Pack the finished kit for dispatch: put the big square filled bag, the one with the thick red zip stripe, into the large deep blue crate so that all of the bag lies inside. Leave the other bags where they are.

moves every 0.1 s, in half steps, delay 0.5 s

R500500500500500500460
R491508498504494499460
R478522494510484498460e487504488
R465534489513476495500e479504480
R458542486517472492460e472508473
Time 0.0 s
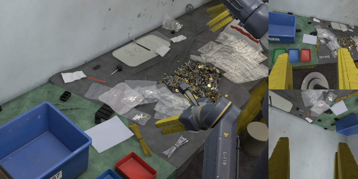C540 R601710625424564510484496401110e568635610 L552709473462563568565467568110e572703352

R456546487519468492460
R454546487521466493472
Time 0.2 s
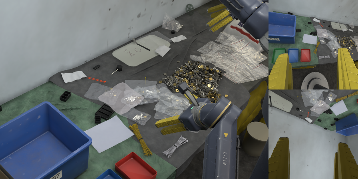C540 R601711625424564510484496401110e568635610 L552709473462563568565467568110e572703352

R454546487521468493500
R454546485519468492500
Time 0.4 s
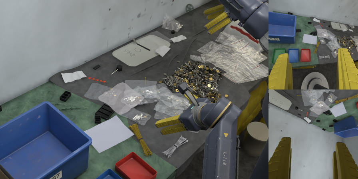C540 R598714625424564507492501400097e567636610 L552709473462563568565467568110e572703352

R454546485519468492500
R454546487521468493500
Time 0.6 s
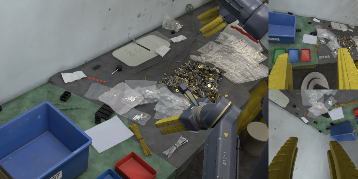C540 R593718623425566503503507400072e564637607 L552709473462563568565467568110e572703352

R454546487521468493500
R454548487519468492500
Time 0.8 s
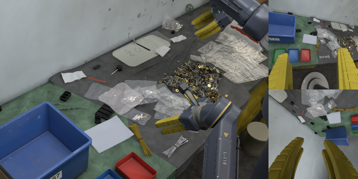C540 R588723622426568498516515402051e560640603 L552709473462563568565467568110e572703352

R454548487519468492500
R456546487521466493500
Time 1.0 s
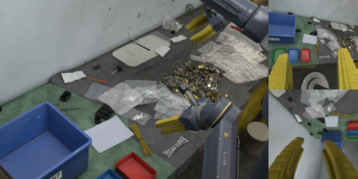C540 R583729620429570494528521406051e555645599 L552709473462563568565467568110e572703352

R456546487521468493500
R454546487521468493500e471554431
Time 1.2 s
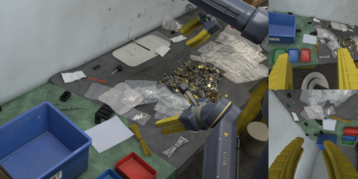C540 R578734619431572491540527412051e550650593 L552709473462563568565467568110e572703352

R454546485519468494500
R454546487519468494500
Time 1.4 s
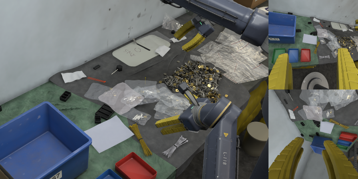C540 R573739618435575488551531420051e545656587 L552709473462563568565467568110e572703352

R454546487521468493500
R454546487521468493500
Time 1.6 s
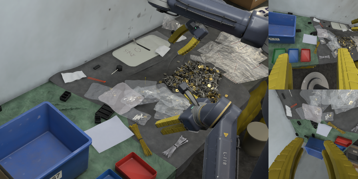C540 R568744616438577486562536430051e541662580 L552709473462563568565467568110e572703352

R456546487521468493500
R455548489521468493500
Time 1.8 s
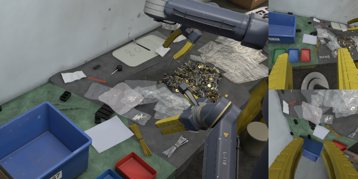C540 R563749615442580484571539441051e538669572 L552709473462563568565467568110e572703352

R454546487519468494500
R454546487519468494500e512576432
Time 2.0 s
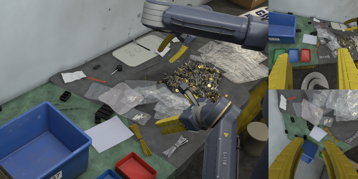C540 R558754614446583483578541453051e536675565 L552709473462563568565467568110e572703352

R457546489522468495500e516578433
R456548487522468495500
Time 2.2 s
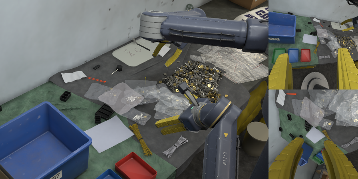C540 R553759612451585483584542466051e534682557 L552709473462563568565467568110e572703352

R454546487521468493500
R455546489521468493500
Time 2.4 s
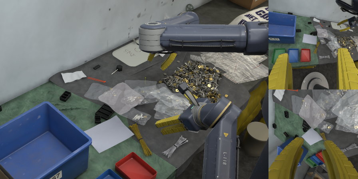C540 R548765611455588483589542480051e534690549 L552709473462563568565467568110e572703352

R455546489520468496500
R455546489520468496500
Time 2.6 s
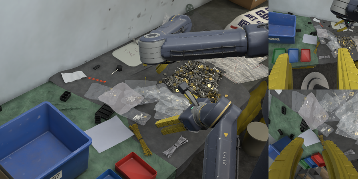C540 R543770610460590484591540495051e535697542 L552709473462563568565467568110e572703352

R455546489522468495500
R455546489521468493500
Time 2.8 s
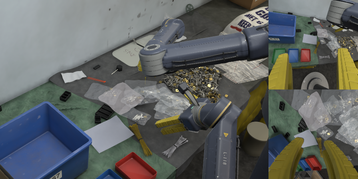C540 R538775608463592486592538509051e537705535 L552709473462563568565467568110e572703352

R455546489521468493500
R455546489522468495500
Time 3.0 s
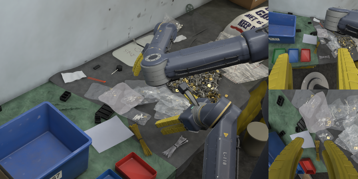C540 R533780607467594489591534523051e540711530 L552709473462563568565467568110e572703352

R455546491522468495500
R455544491522468495500
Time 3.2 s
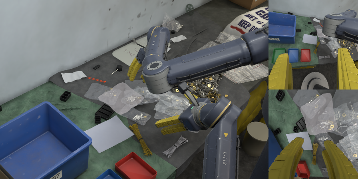C540 R528785606471595492588530536051e542717526 L552709473462563568565467568110e572703352

R459540492520470496500
R466532493516476497500
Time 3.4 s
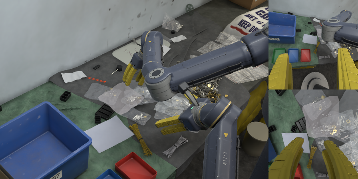C540 R523790604474596495583525549051e545722523 L552709473462563568565467568110e572703352

R479520496510486498500
R492506500
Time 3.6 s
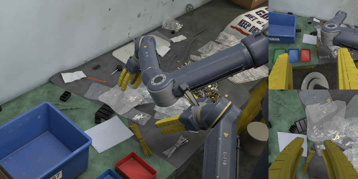C540 R518795603477597500577519561051e548726520 L552709473462563568565467568110e572703352

hold
R500500502
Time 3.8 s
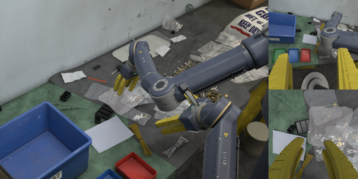C540 R513800602479598504569512571051e550730518 L552709473462563568565467568110e572703352

hold
R494520499498496498500
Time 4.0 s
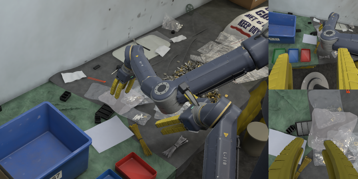C540 R510803601480598507564508577051e552732517 L552709473462563568565467568110e572703352

R484554499493490497500
R478578501489488498500
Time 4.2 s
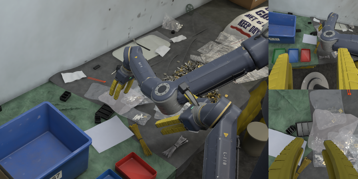C540 R510804601480598508563507577051e553733517 L552709473462563568565467568110e572703352

R478584501489490498500
R484576499492492500500
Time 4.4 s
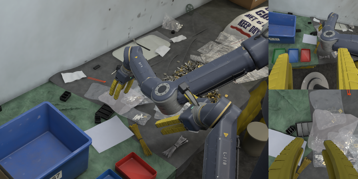C540 R510804601480598508563507577051e553733517 L552709473462563568565467568110e572703352

R492562500
R500552502500498500500
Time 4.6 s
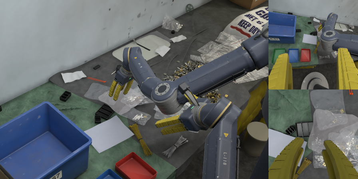C540 R508807601480598506561507579051e553733518 L552709473462563568565467568110e572703352

R500544502
R500532502
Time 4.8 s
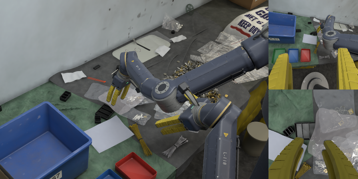C540 R506816601481598501558510581051e554736524 L552709473462563568565467568110e572703352

hold
hold
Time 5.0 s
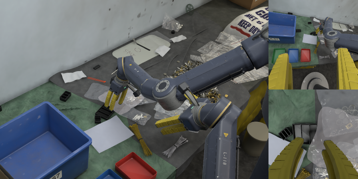C540 R504824601482598498556512582051e555739530 L552709473462563568565467568110e572703352

hold
hold
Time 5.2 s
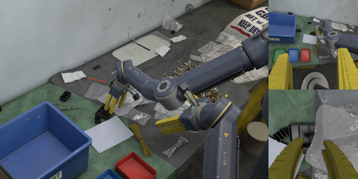C540 R504829601482598498555512582051e557741533 L552709473462563568565467568110e572703352

R504512501502500500500
hold
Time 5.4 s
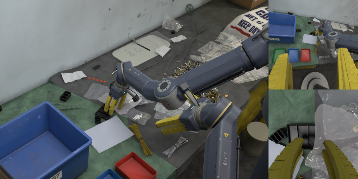C540 R504831601482598497555512582050e558742534 L552709473462563568565467568110e572703352

R505510503502500500483
hold
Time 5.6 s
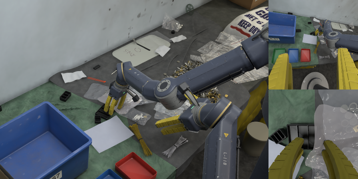C540 R504831601482598497555513582050e558742534 L552709473462563568565467568110e572703352

R505510505504500499469
R508510507
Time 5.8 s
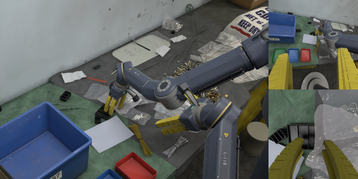C540 R504831601481598497555513582050e558742534 L552709473462563568565467568110e572703352

R510510510503500497466
R510510510
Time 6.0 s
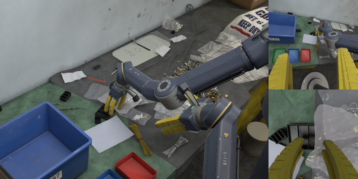C540 R504831601481598497555514582050e558742534 L552709473462563568565467568110e572703352

R503506505
R503502503
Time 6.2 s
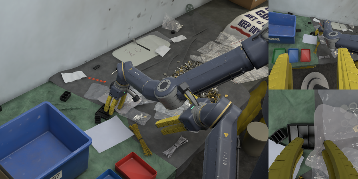C540 R504831601481598496555514582050e558742535 L552709473462563568565467568110e572703352

R503502503502500500492
R502502502500500500492
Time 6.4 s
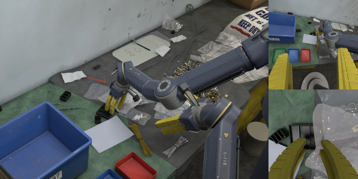C540 R505830602481598497555513582030e558742534 L552709473462563568565467568110e572703352

R502502500500500500495
hold
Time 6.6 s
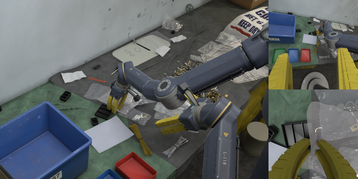C540 R505831603482598497555513582015e558743535 L552709473462563568565467568110e572703352

hold
hold
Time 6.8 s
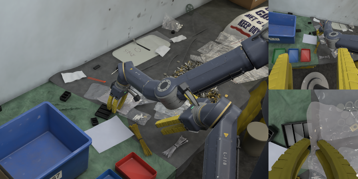C540 R506831603482598497555512582013e558743535 L552709473462563568565467568110e572703352

hold
hold
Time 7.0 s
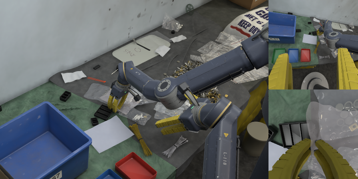C540 R506831603481598497555513582003e558743535 L552709473462563568565467568110e572703352

hold
hold
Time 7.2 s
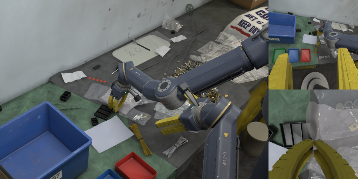C540 R506832603481598498555513582000e558743535 L552709473462563568565467568110e572703352

hold
hold
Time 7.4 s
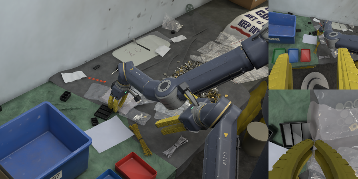C540 R506832603482598498555512582000e558743535 L552709473462563568565467568110e572703352

hold
hold
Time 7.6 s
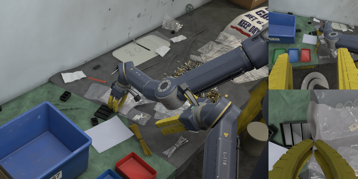C540 R506831603482598498555512582000e558743535 L552709473462563568565467568110e572703352

hold
hold
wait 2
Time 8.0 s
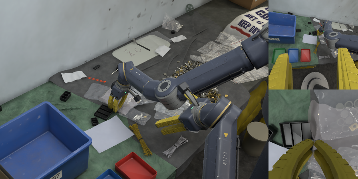C540 R506831603482598498555512582000e558743535 L552709473462563568565467568110e572703352

hold
hold
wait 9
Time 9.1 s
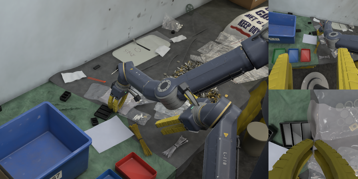C540 R506831603482598498555512582000e558743535 L552709473462563568565467568110e572703352

hold
hold
hold
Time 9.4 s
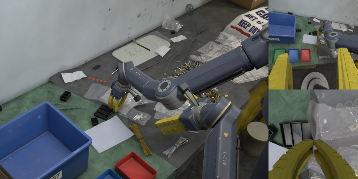C540 R506831603482598498555512582000e558743535 L552709473462563568565467568110e572703352

hold
hold
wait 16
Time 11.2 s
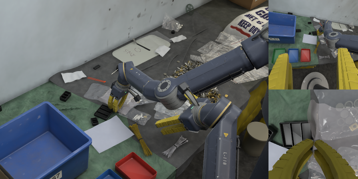C540 R506831603482598498555512582000e558743535 L552709473462563568565467568110e572703352

hold
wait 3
R502480502502498502500
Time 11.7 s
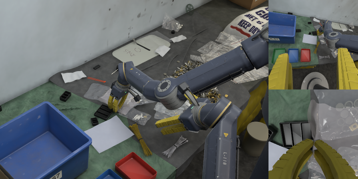C540 R506831603482598498555512582000e558743535 L552709473462563568565467568110e572703352

R505458503502494502500
R505440505505492503500
R506430507505492503500
R506426501505492503500
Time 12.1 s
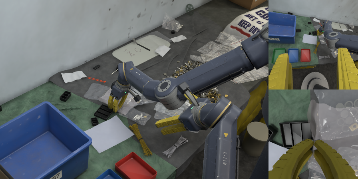C540 R506831603482598498555512582000e558743535 L552709473462563568565467568110e572703352

R504424501505490503500
R502422498507486505500
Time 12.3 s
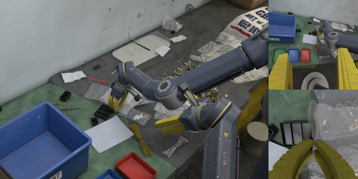C540 R506830603481598498555512583000e558742534 L552709473462563568565467568110e572703352

R497418495507486505500
R493418487509484506500
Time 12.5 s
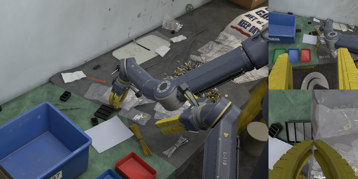C540 R507824604480598499552511584000e557741531 L552709473462563568565467568110e572703352

R491414486509482506500
R490414480509480506500
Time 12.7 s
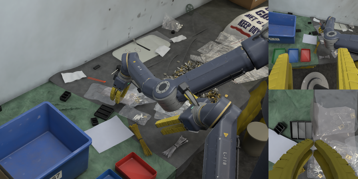C540 R507815604479598500550511586000e555738527 L552709473462563568565467568110e572703352

R488416480512480508500
R488428482509482506500
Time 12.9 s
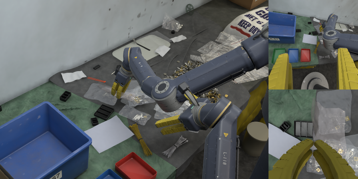C540 R508807604477597502545509589000e554736524 L552709473462563568565467568110e572703352

R491442488507486505500
R494468493
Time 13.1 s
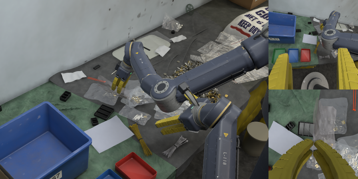C540 R507798602474596504540507592000e552732520 L552709473462563568565467568110e572703352

R497490497500498502500
hold
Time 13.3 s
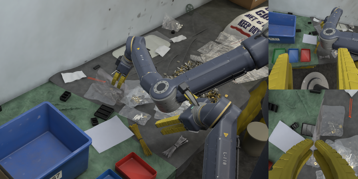C540 R506788600471596505533505594000e550729515 L552709473462563568565467568110e572703352

hold
hold
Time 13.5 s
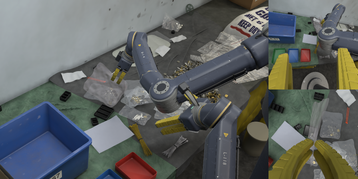C540 R505780598468594507526501597000e549726512 L552709473462563568565467568110e572703352

hold
hold
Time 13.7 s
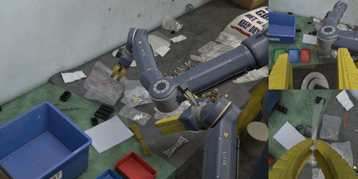C540 R504776597467594508523500597000e549724510 L552709473462563568565467568110e572703352

hold
hold
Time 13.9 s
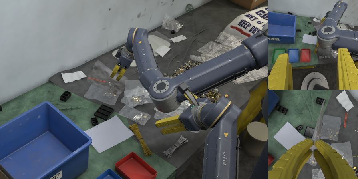C540 R504776597466594508523500597000e549724510 L552709473462563568565467568110e572703352

hold
hold
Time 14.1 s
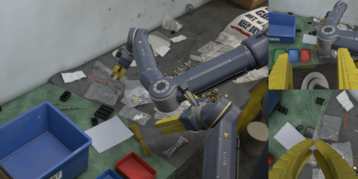C540 R504776597466594507523500597000e549724510 L552709473462563568565467568110e572703352

hold
hold
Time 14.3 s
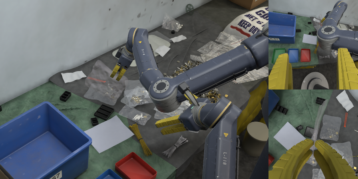C540 R504776597466594507523500597000e549724510 L552709473462563568565467568110e572703352

hold
hold
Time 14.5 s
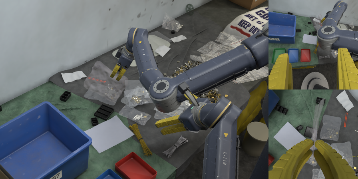C540 R504776597466594507523500597000e549724510 L552709473462563568565467568110e572703352

hold
hold
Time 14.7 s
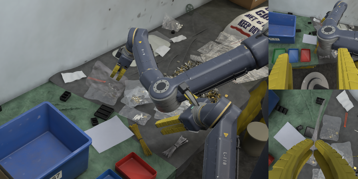C540 R504776597466594507523500597000e549724510 L552709473462563568565467568110e572703352

hold
hold
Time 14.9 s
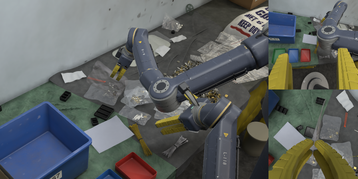C540 R504776597466594507523500597000e549724510 L552709473462563568565467568110e572703352

hold
hold
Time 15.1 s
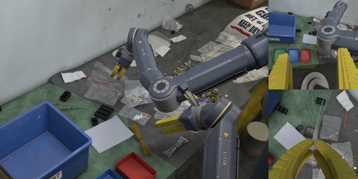C540 R504776597466594507523500597000e549724510 L552709473462563568565467568110e572703352

hold
hold
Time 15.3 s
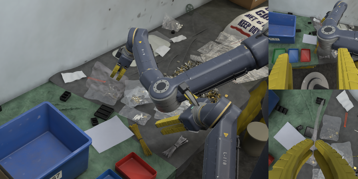C540 R504776597466594507523500597000e549724510 L552709473462563568565467568110e572703352

hold
hold
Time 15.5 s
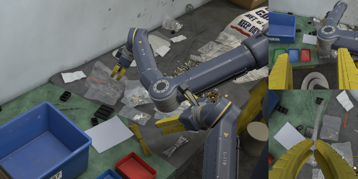C540 R504776597466594507523500597000e549724510 L552709473462563568565467568110e572703352

hold
hold
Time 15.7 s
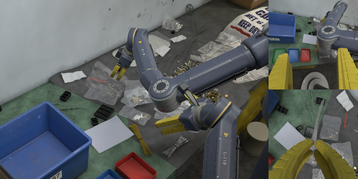C540 R504776597466594507523500597000e549724510 L552709473462563568565467568110e572703352

hold
hold
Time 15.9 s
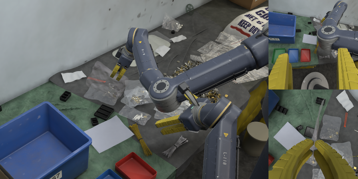C540 R504776597466594507523500597000e549724510 L552709473462563568565467568110e572703352

hold
hold
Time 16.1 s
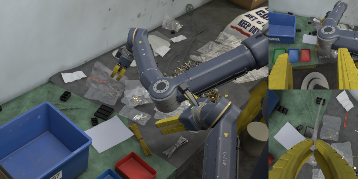C540 R504776597466594507523500597000e549724510 L552709473462563568565467568110e572703352

hold
hold
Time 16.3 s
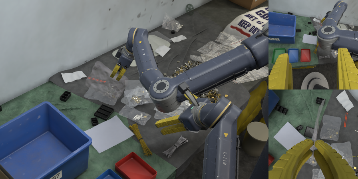C540 R504776597466594507523500597000e549724510 L552709473462563568565467568110e572703352

hold
hold
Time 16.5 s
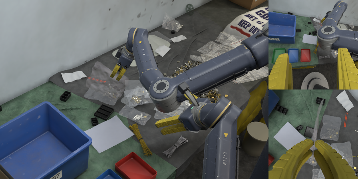C540 R504776597466594507523500597000e549724510 L552709473462563568565467568110e572703352

Re505508503
R500500502e516534509
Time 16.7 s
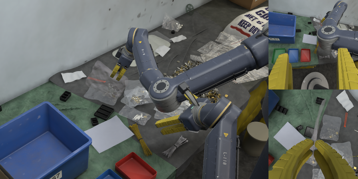C540 R504776597466594507523500597000e549724510 L552709473462563568565467568110e572703352

Re530554516
Re535562521
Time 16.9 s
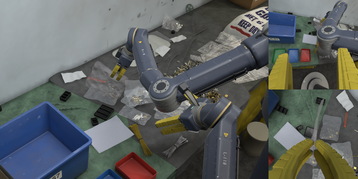C540 R504776597466594507523500597000e549724510 L552709473462563568565467568110e572703352

Re538562527
Re539562530
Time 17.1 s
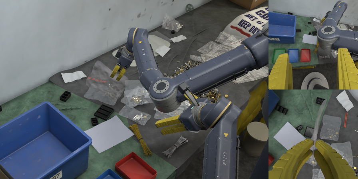C540 R504776597466594507523500597000e549724510 L552709473462563568565467568110e572703352

Re540558534
Re541556538
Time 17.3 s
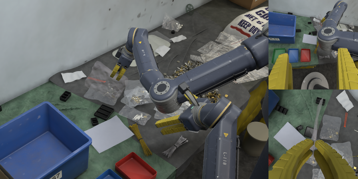C540 R504776597466594508523500597000e550727511 L552709473462563568565467568110e572703352

R500498500e542552542
R494486489502492502500e526532527
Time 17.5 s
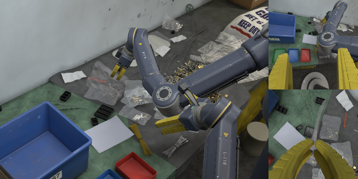C540 R504776598467594508523500597000e554733513 L552709473462563568565467568110e572703352

R482470473506482501500e506506501
R472452457510472500500
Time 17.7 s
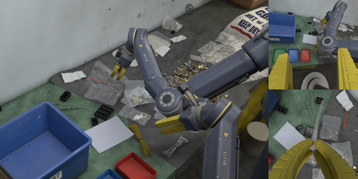C540 R504776597467594508523500597000e558740516 L552709473462563568565467568110e572703352

R466442448514468499500
R464436446514466499500
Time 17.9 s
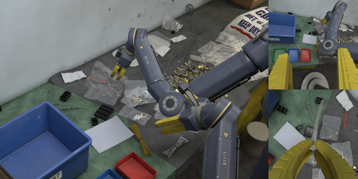C540 R504776597467594508523500597000e563746520 L552709473462563568565467568110e572703352

R462436445514464499500
R462436445514464499500
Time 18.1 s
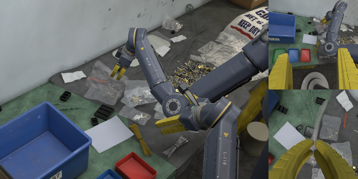C540 R504775597467594508521499598000e566750524 L552709473462563568565467568110e572703352

R464436444514464499500e486480484
R463438442515464501500e487480488
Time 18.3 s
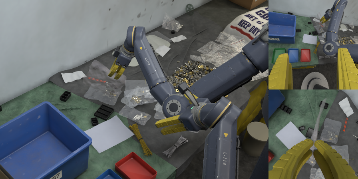C540 R501770592466594508511495599000e565749522 L552709473462563568565467568110e572703352

R464442444514464499500
R461448441514464499500
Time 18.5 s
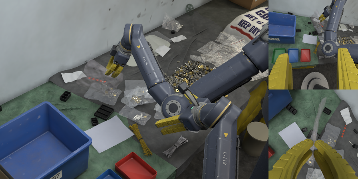C540 R497763586465593509498490599000e563746519 L552709473462563568565467568110e572703352

R458452439515466501500
R458462435515466501500
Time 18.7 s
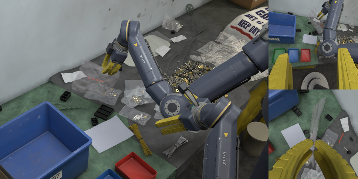C540 R493756580465593509485484598000e561743516 L552709473462563568565467568110e572703352

R457468432514464499500
R455476432514464499500
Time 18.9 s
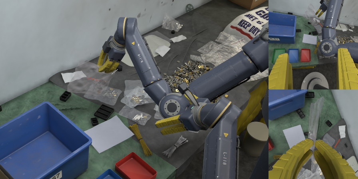C540 R489750574463592510472479594000e559741515 L552709473462563568565467568110e572703352

R452482430515464501500
R452490426515464501500
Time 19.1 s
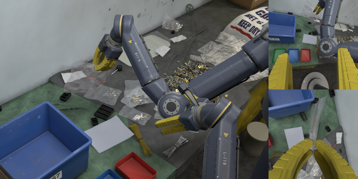C540 R484744568463592510459474587000e557737511 L552709473462563568565467568110e572703352

R451494425515466501500e499496496
R448500421515466501500e497506517
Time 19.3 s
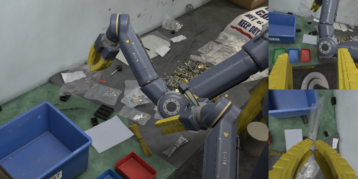C540 R480739561461592510448469580000e556734508 L552709473462563568565467568110e572703352

R448508421515464501500e497500513
R448512421515464501500e493488495
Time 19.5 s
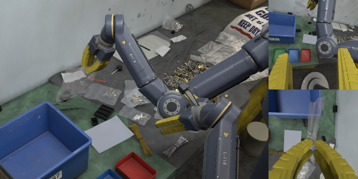C540 R475737554461591510438466570000e555731506 L552709473462563568565467568110e572703352

R448510417515464501500
R448514419513464501500
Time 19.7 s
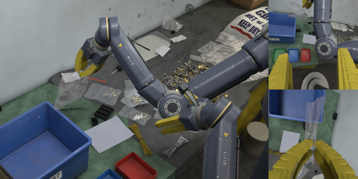C540 R469735546459591509429462559000e555730504 L552709473462563568565467568110e572703352

R449522423513464501500
R455544434513468501500
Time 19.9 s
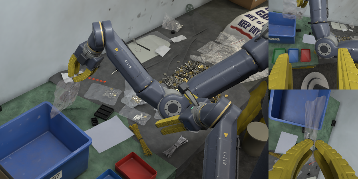C540 R464735537458590510422459547000e554730505 L552709473462563568565467568110e572703352

R464570446513470501500
R476588466508478500500
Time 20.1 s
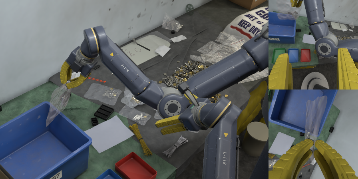C540 R458737528458590509416457534000e554729505 L552709473462563568565467568110e572703352

R486596483504484501500
R495600495502488502500
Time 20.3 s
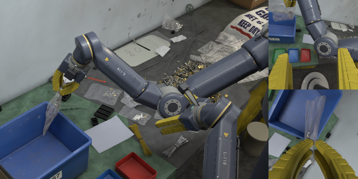C540 R452738520457590508412456520000e552726503 L552709473462563568565467568110e572703352

R498600500502492502500e517536515
R498592502502496502500
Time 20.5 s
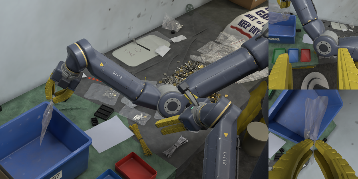C540 R447742512456590508411456507000e552724502 L552709473462563568565467568110e572703352

R498584502500496502500
R500572500
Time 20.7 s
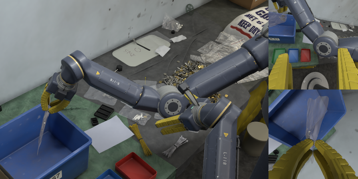C540 R444751508456590507410456497000e552725502 L552709473462563568565467568110e572703352

R500566502
R498560500
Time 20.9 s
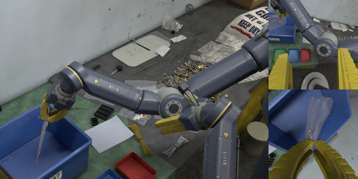C540 R443762507456590506410456492000e554728502 L552709473462563568565467568110e572703352

R498558500
R500558500
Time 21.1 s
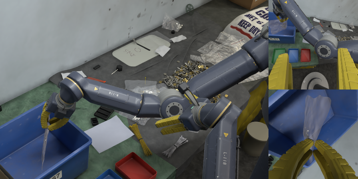C540 R443772507456589506411456490000e555730504 L552709473462563568565467568110e572703352

R500558500
R498554500
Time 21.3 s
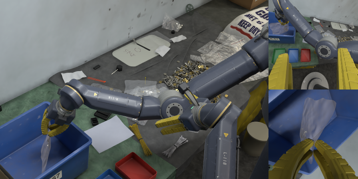C540 R443780507455589506411456489000e556732505 L552709473462563568565467568110e572703352

R498548500
R500534498
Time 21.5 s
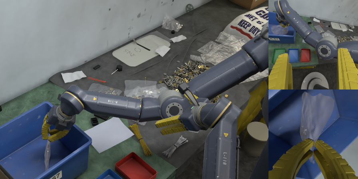C540 R443787507455589506411456489000e556733506 L552709473462563568565467568110e572703352

hold
R500502500
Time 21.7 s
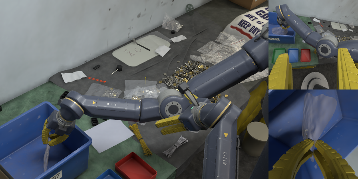C540 R443793507455589506411456489000e555733507 L552709473462563568565467568110e572703352

hold
hold
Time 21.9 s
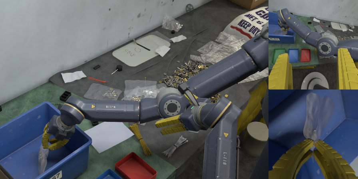C540 R443799507455589506411456489000e554732509 L552709473462563568565467568110e572703352

hold
hold
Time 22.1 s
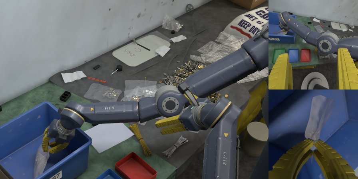C540 R443804507455589506411456489000e553731510 L552709473462563568565467568110e572703352

R500498500502500500529
hold
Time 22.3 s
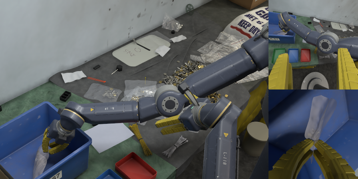C540 R443804507455589506411456489000e553730511 L552709473462563568565467568110e572703352

R500500500
hold
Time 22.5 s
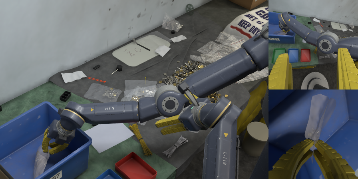C540 R443804507455589506411456489000e553731510 L552709473462563568565467568110e572703352

hold
hold
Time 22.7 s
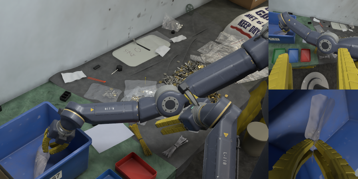C540 R443804507455589505411456489000e553731510 L552709473462563568565467568110e572703352

hold
hold
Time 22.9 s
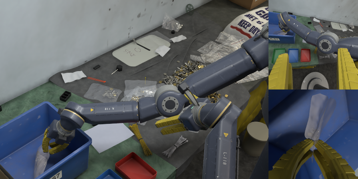C540 R443804507455589506411456489000e553730510 L552709473462563568565467568110e572703352

R500496500
R506478501
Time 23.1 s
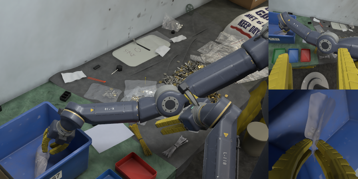C540 R443804507455589506411456489014e553730510 L552709473462563568565467568110e572703352

R514456499
R520438496e533534474
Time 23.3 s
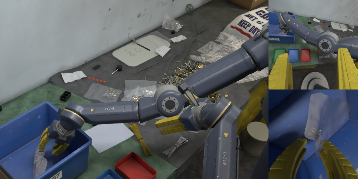C540 R443804507455589506411456489036e553730510 L552709473462563568565467568110e572703352

R523426495
R526418497
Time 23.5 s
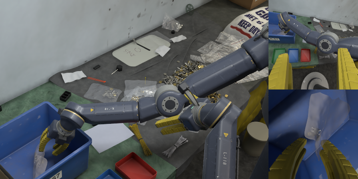C540 R443804507455589506411456489036e553730510 L552709473462563568565467568110e572703352

R526414497500500498534
R524414499e509512502
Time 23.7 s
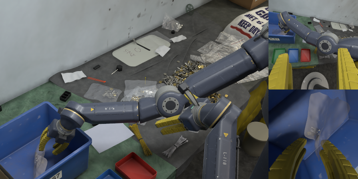C540 R443802507455589506411456489036e554732509 L552709473462563568565467568110e572703352

R524412497e503510516
R522410497e496506528
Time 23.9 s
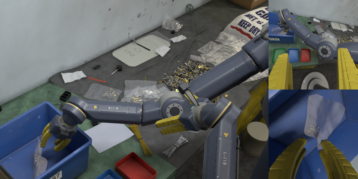C540 R445795507455589506411456489036e558735506 L552709473462563568565466568110e572703352

R520412496e489498523
R516426499e490492512
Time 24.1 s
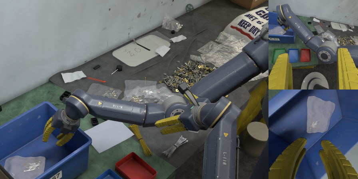C540 R448786506455589506411455489036e561738503 L552709473462563568565466568110e572703352

R512442499e491490504
R506468499
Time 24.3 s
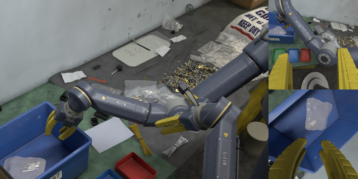C540 R451777506455589506411456489036e562739502 L552709473462563568565466568110e573703352

hold
R500500500500500500500
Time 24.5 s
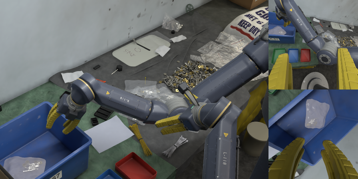C540 R453767506455589506411456489052e562740505 L552709473462563568565466568110e572703352

hold
hold
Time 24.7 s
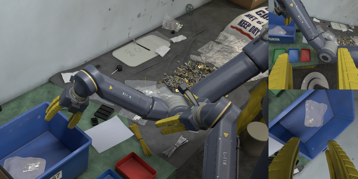C540 R455759505455589506411456489070e561740506 L552709473462563568565466568110e572703352

hold
hold
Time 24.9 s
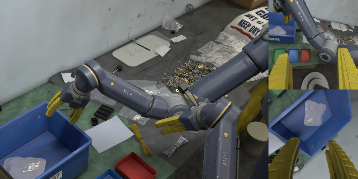C540 R456754505455589506411456489070e560739506 L552709473462563568565466568110e572703352

hold
hold
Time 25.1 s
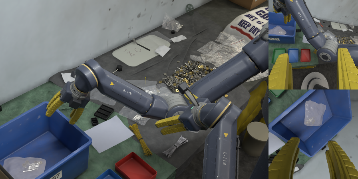C540 R456754505455589506411456489070e560739506 L552709473462563568565467568110e572703352

hold
hold
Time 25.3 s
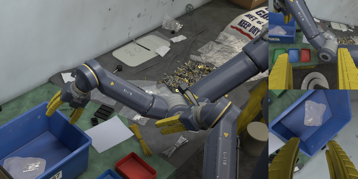C540 R456754505455589506411456489070e560739506 L552709473462563568565467568110e572703352

hold
hold
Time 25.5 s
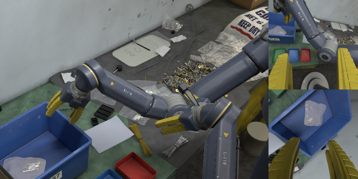C540 R456754505455589506411456489070e560739506 L552709473462563568565467568110e572703352

hold
hold
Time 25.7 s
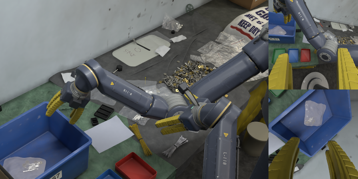C540 R456754505455589506411456489070e560739506 L552709473462563568565467568110e572703352

hold
hold
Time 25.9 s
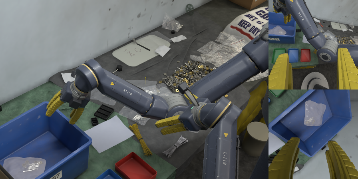C540 R456754505455589506411456489070e560739506 L552709473462563568565467568110e572703352

done
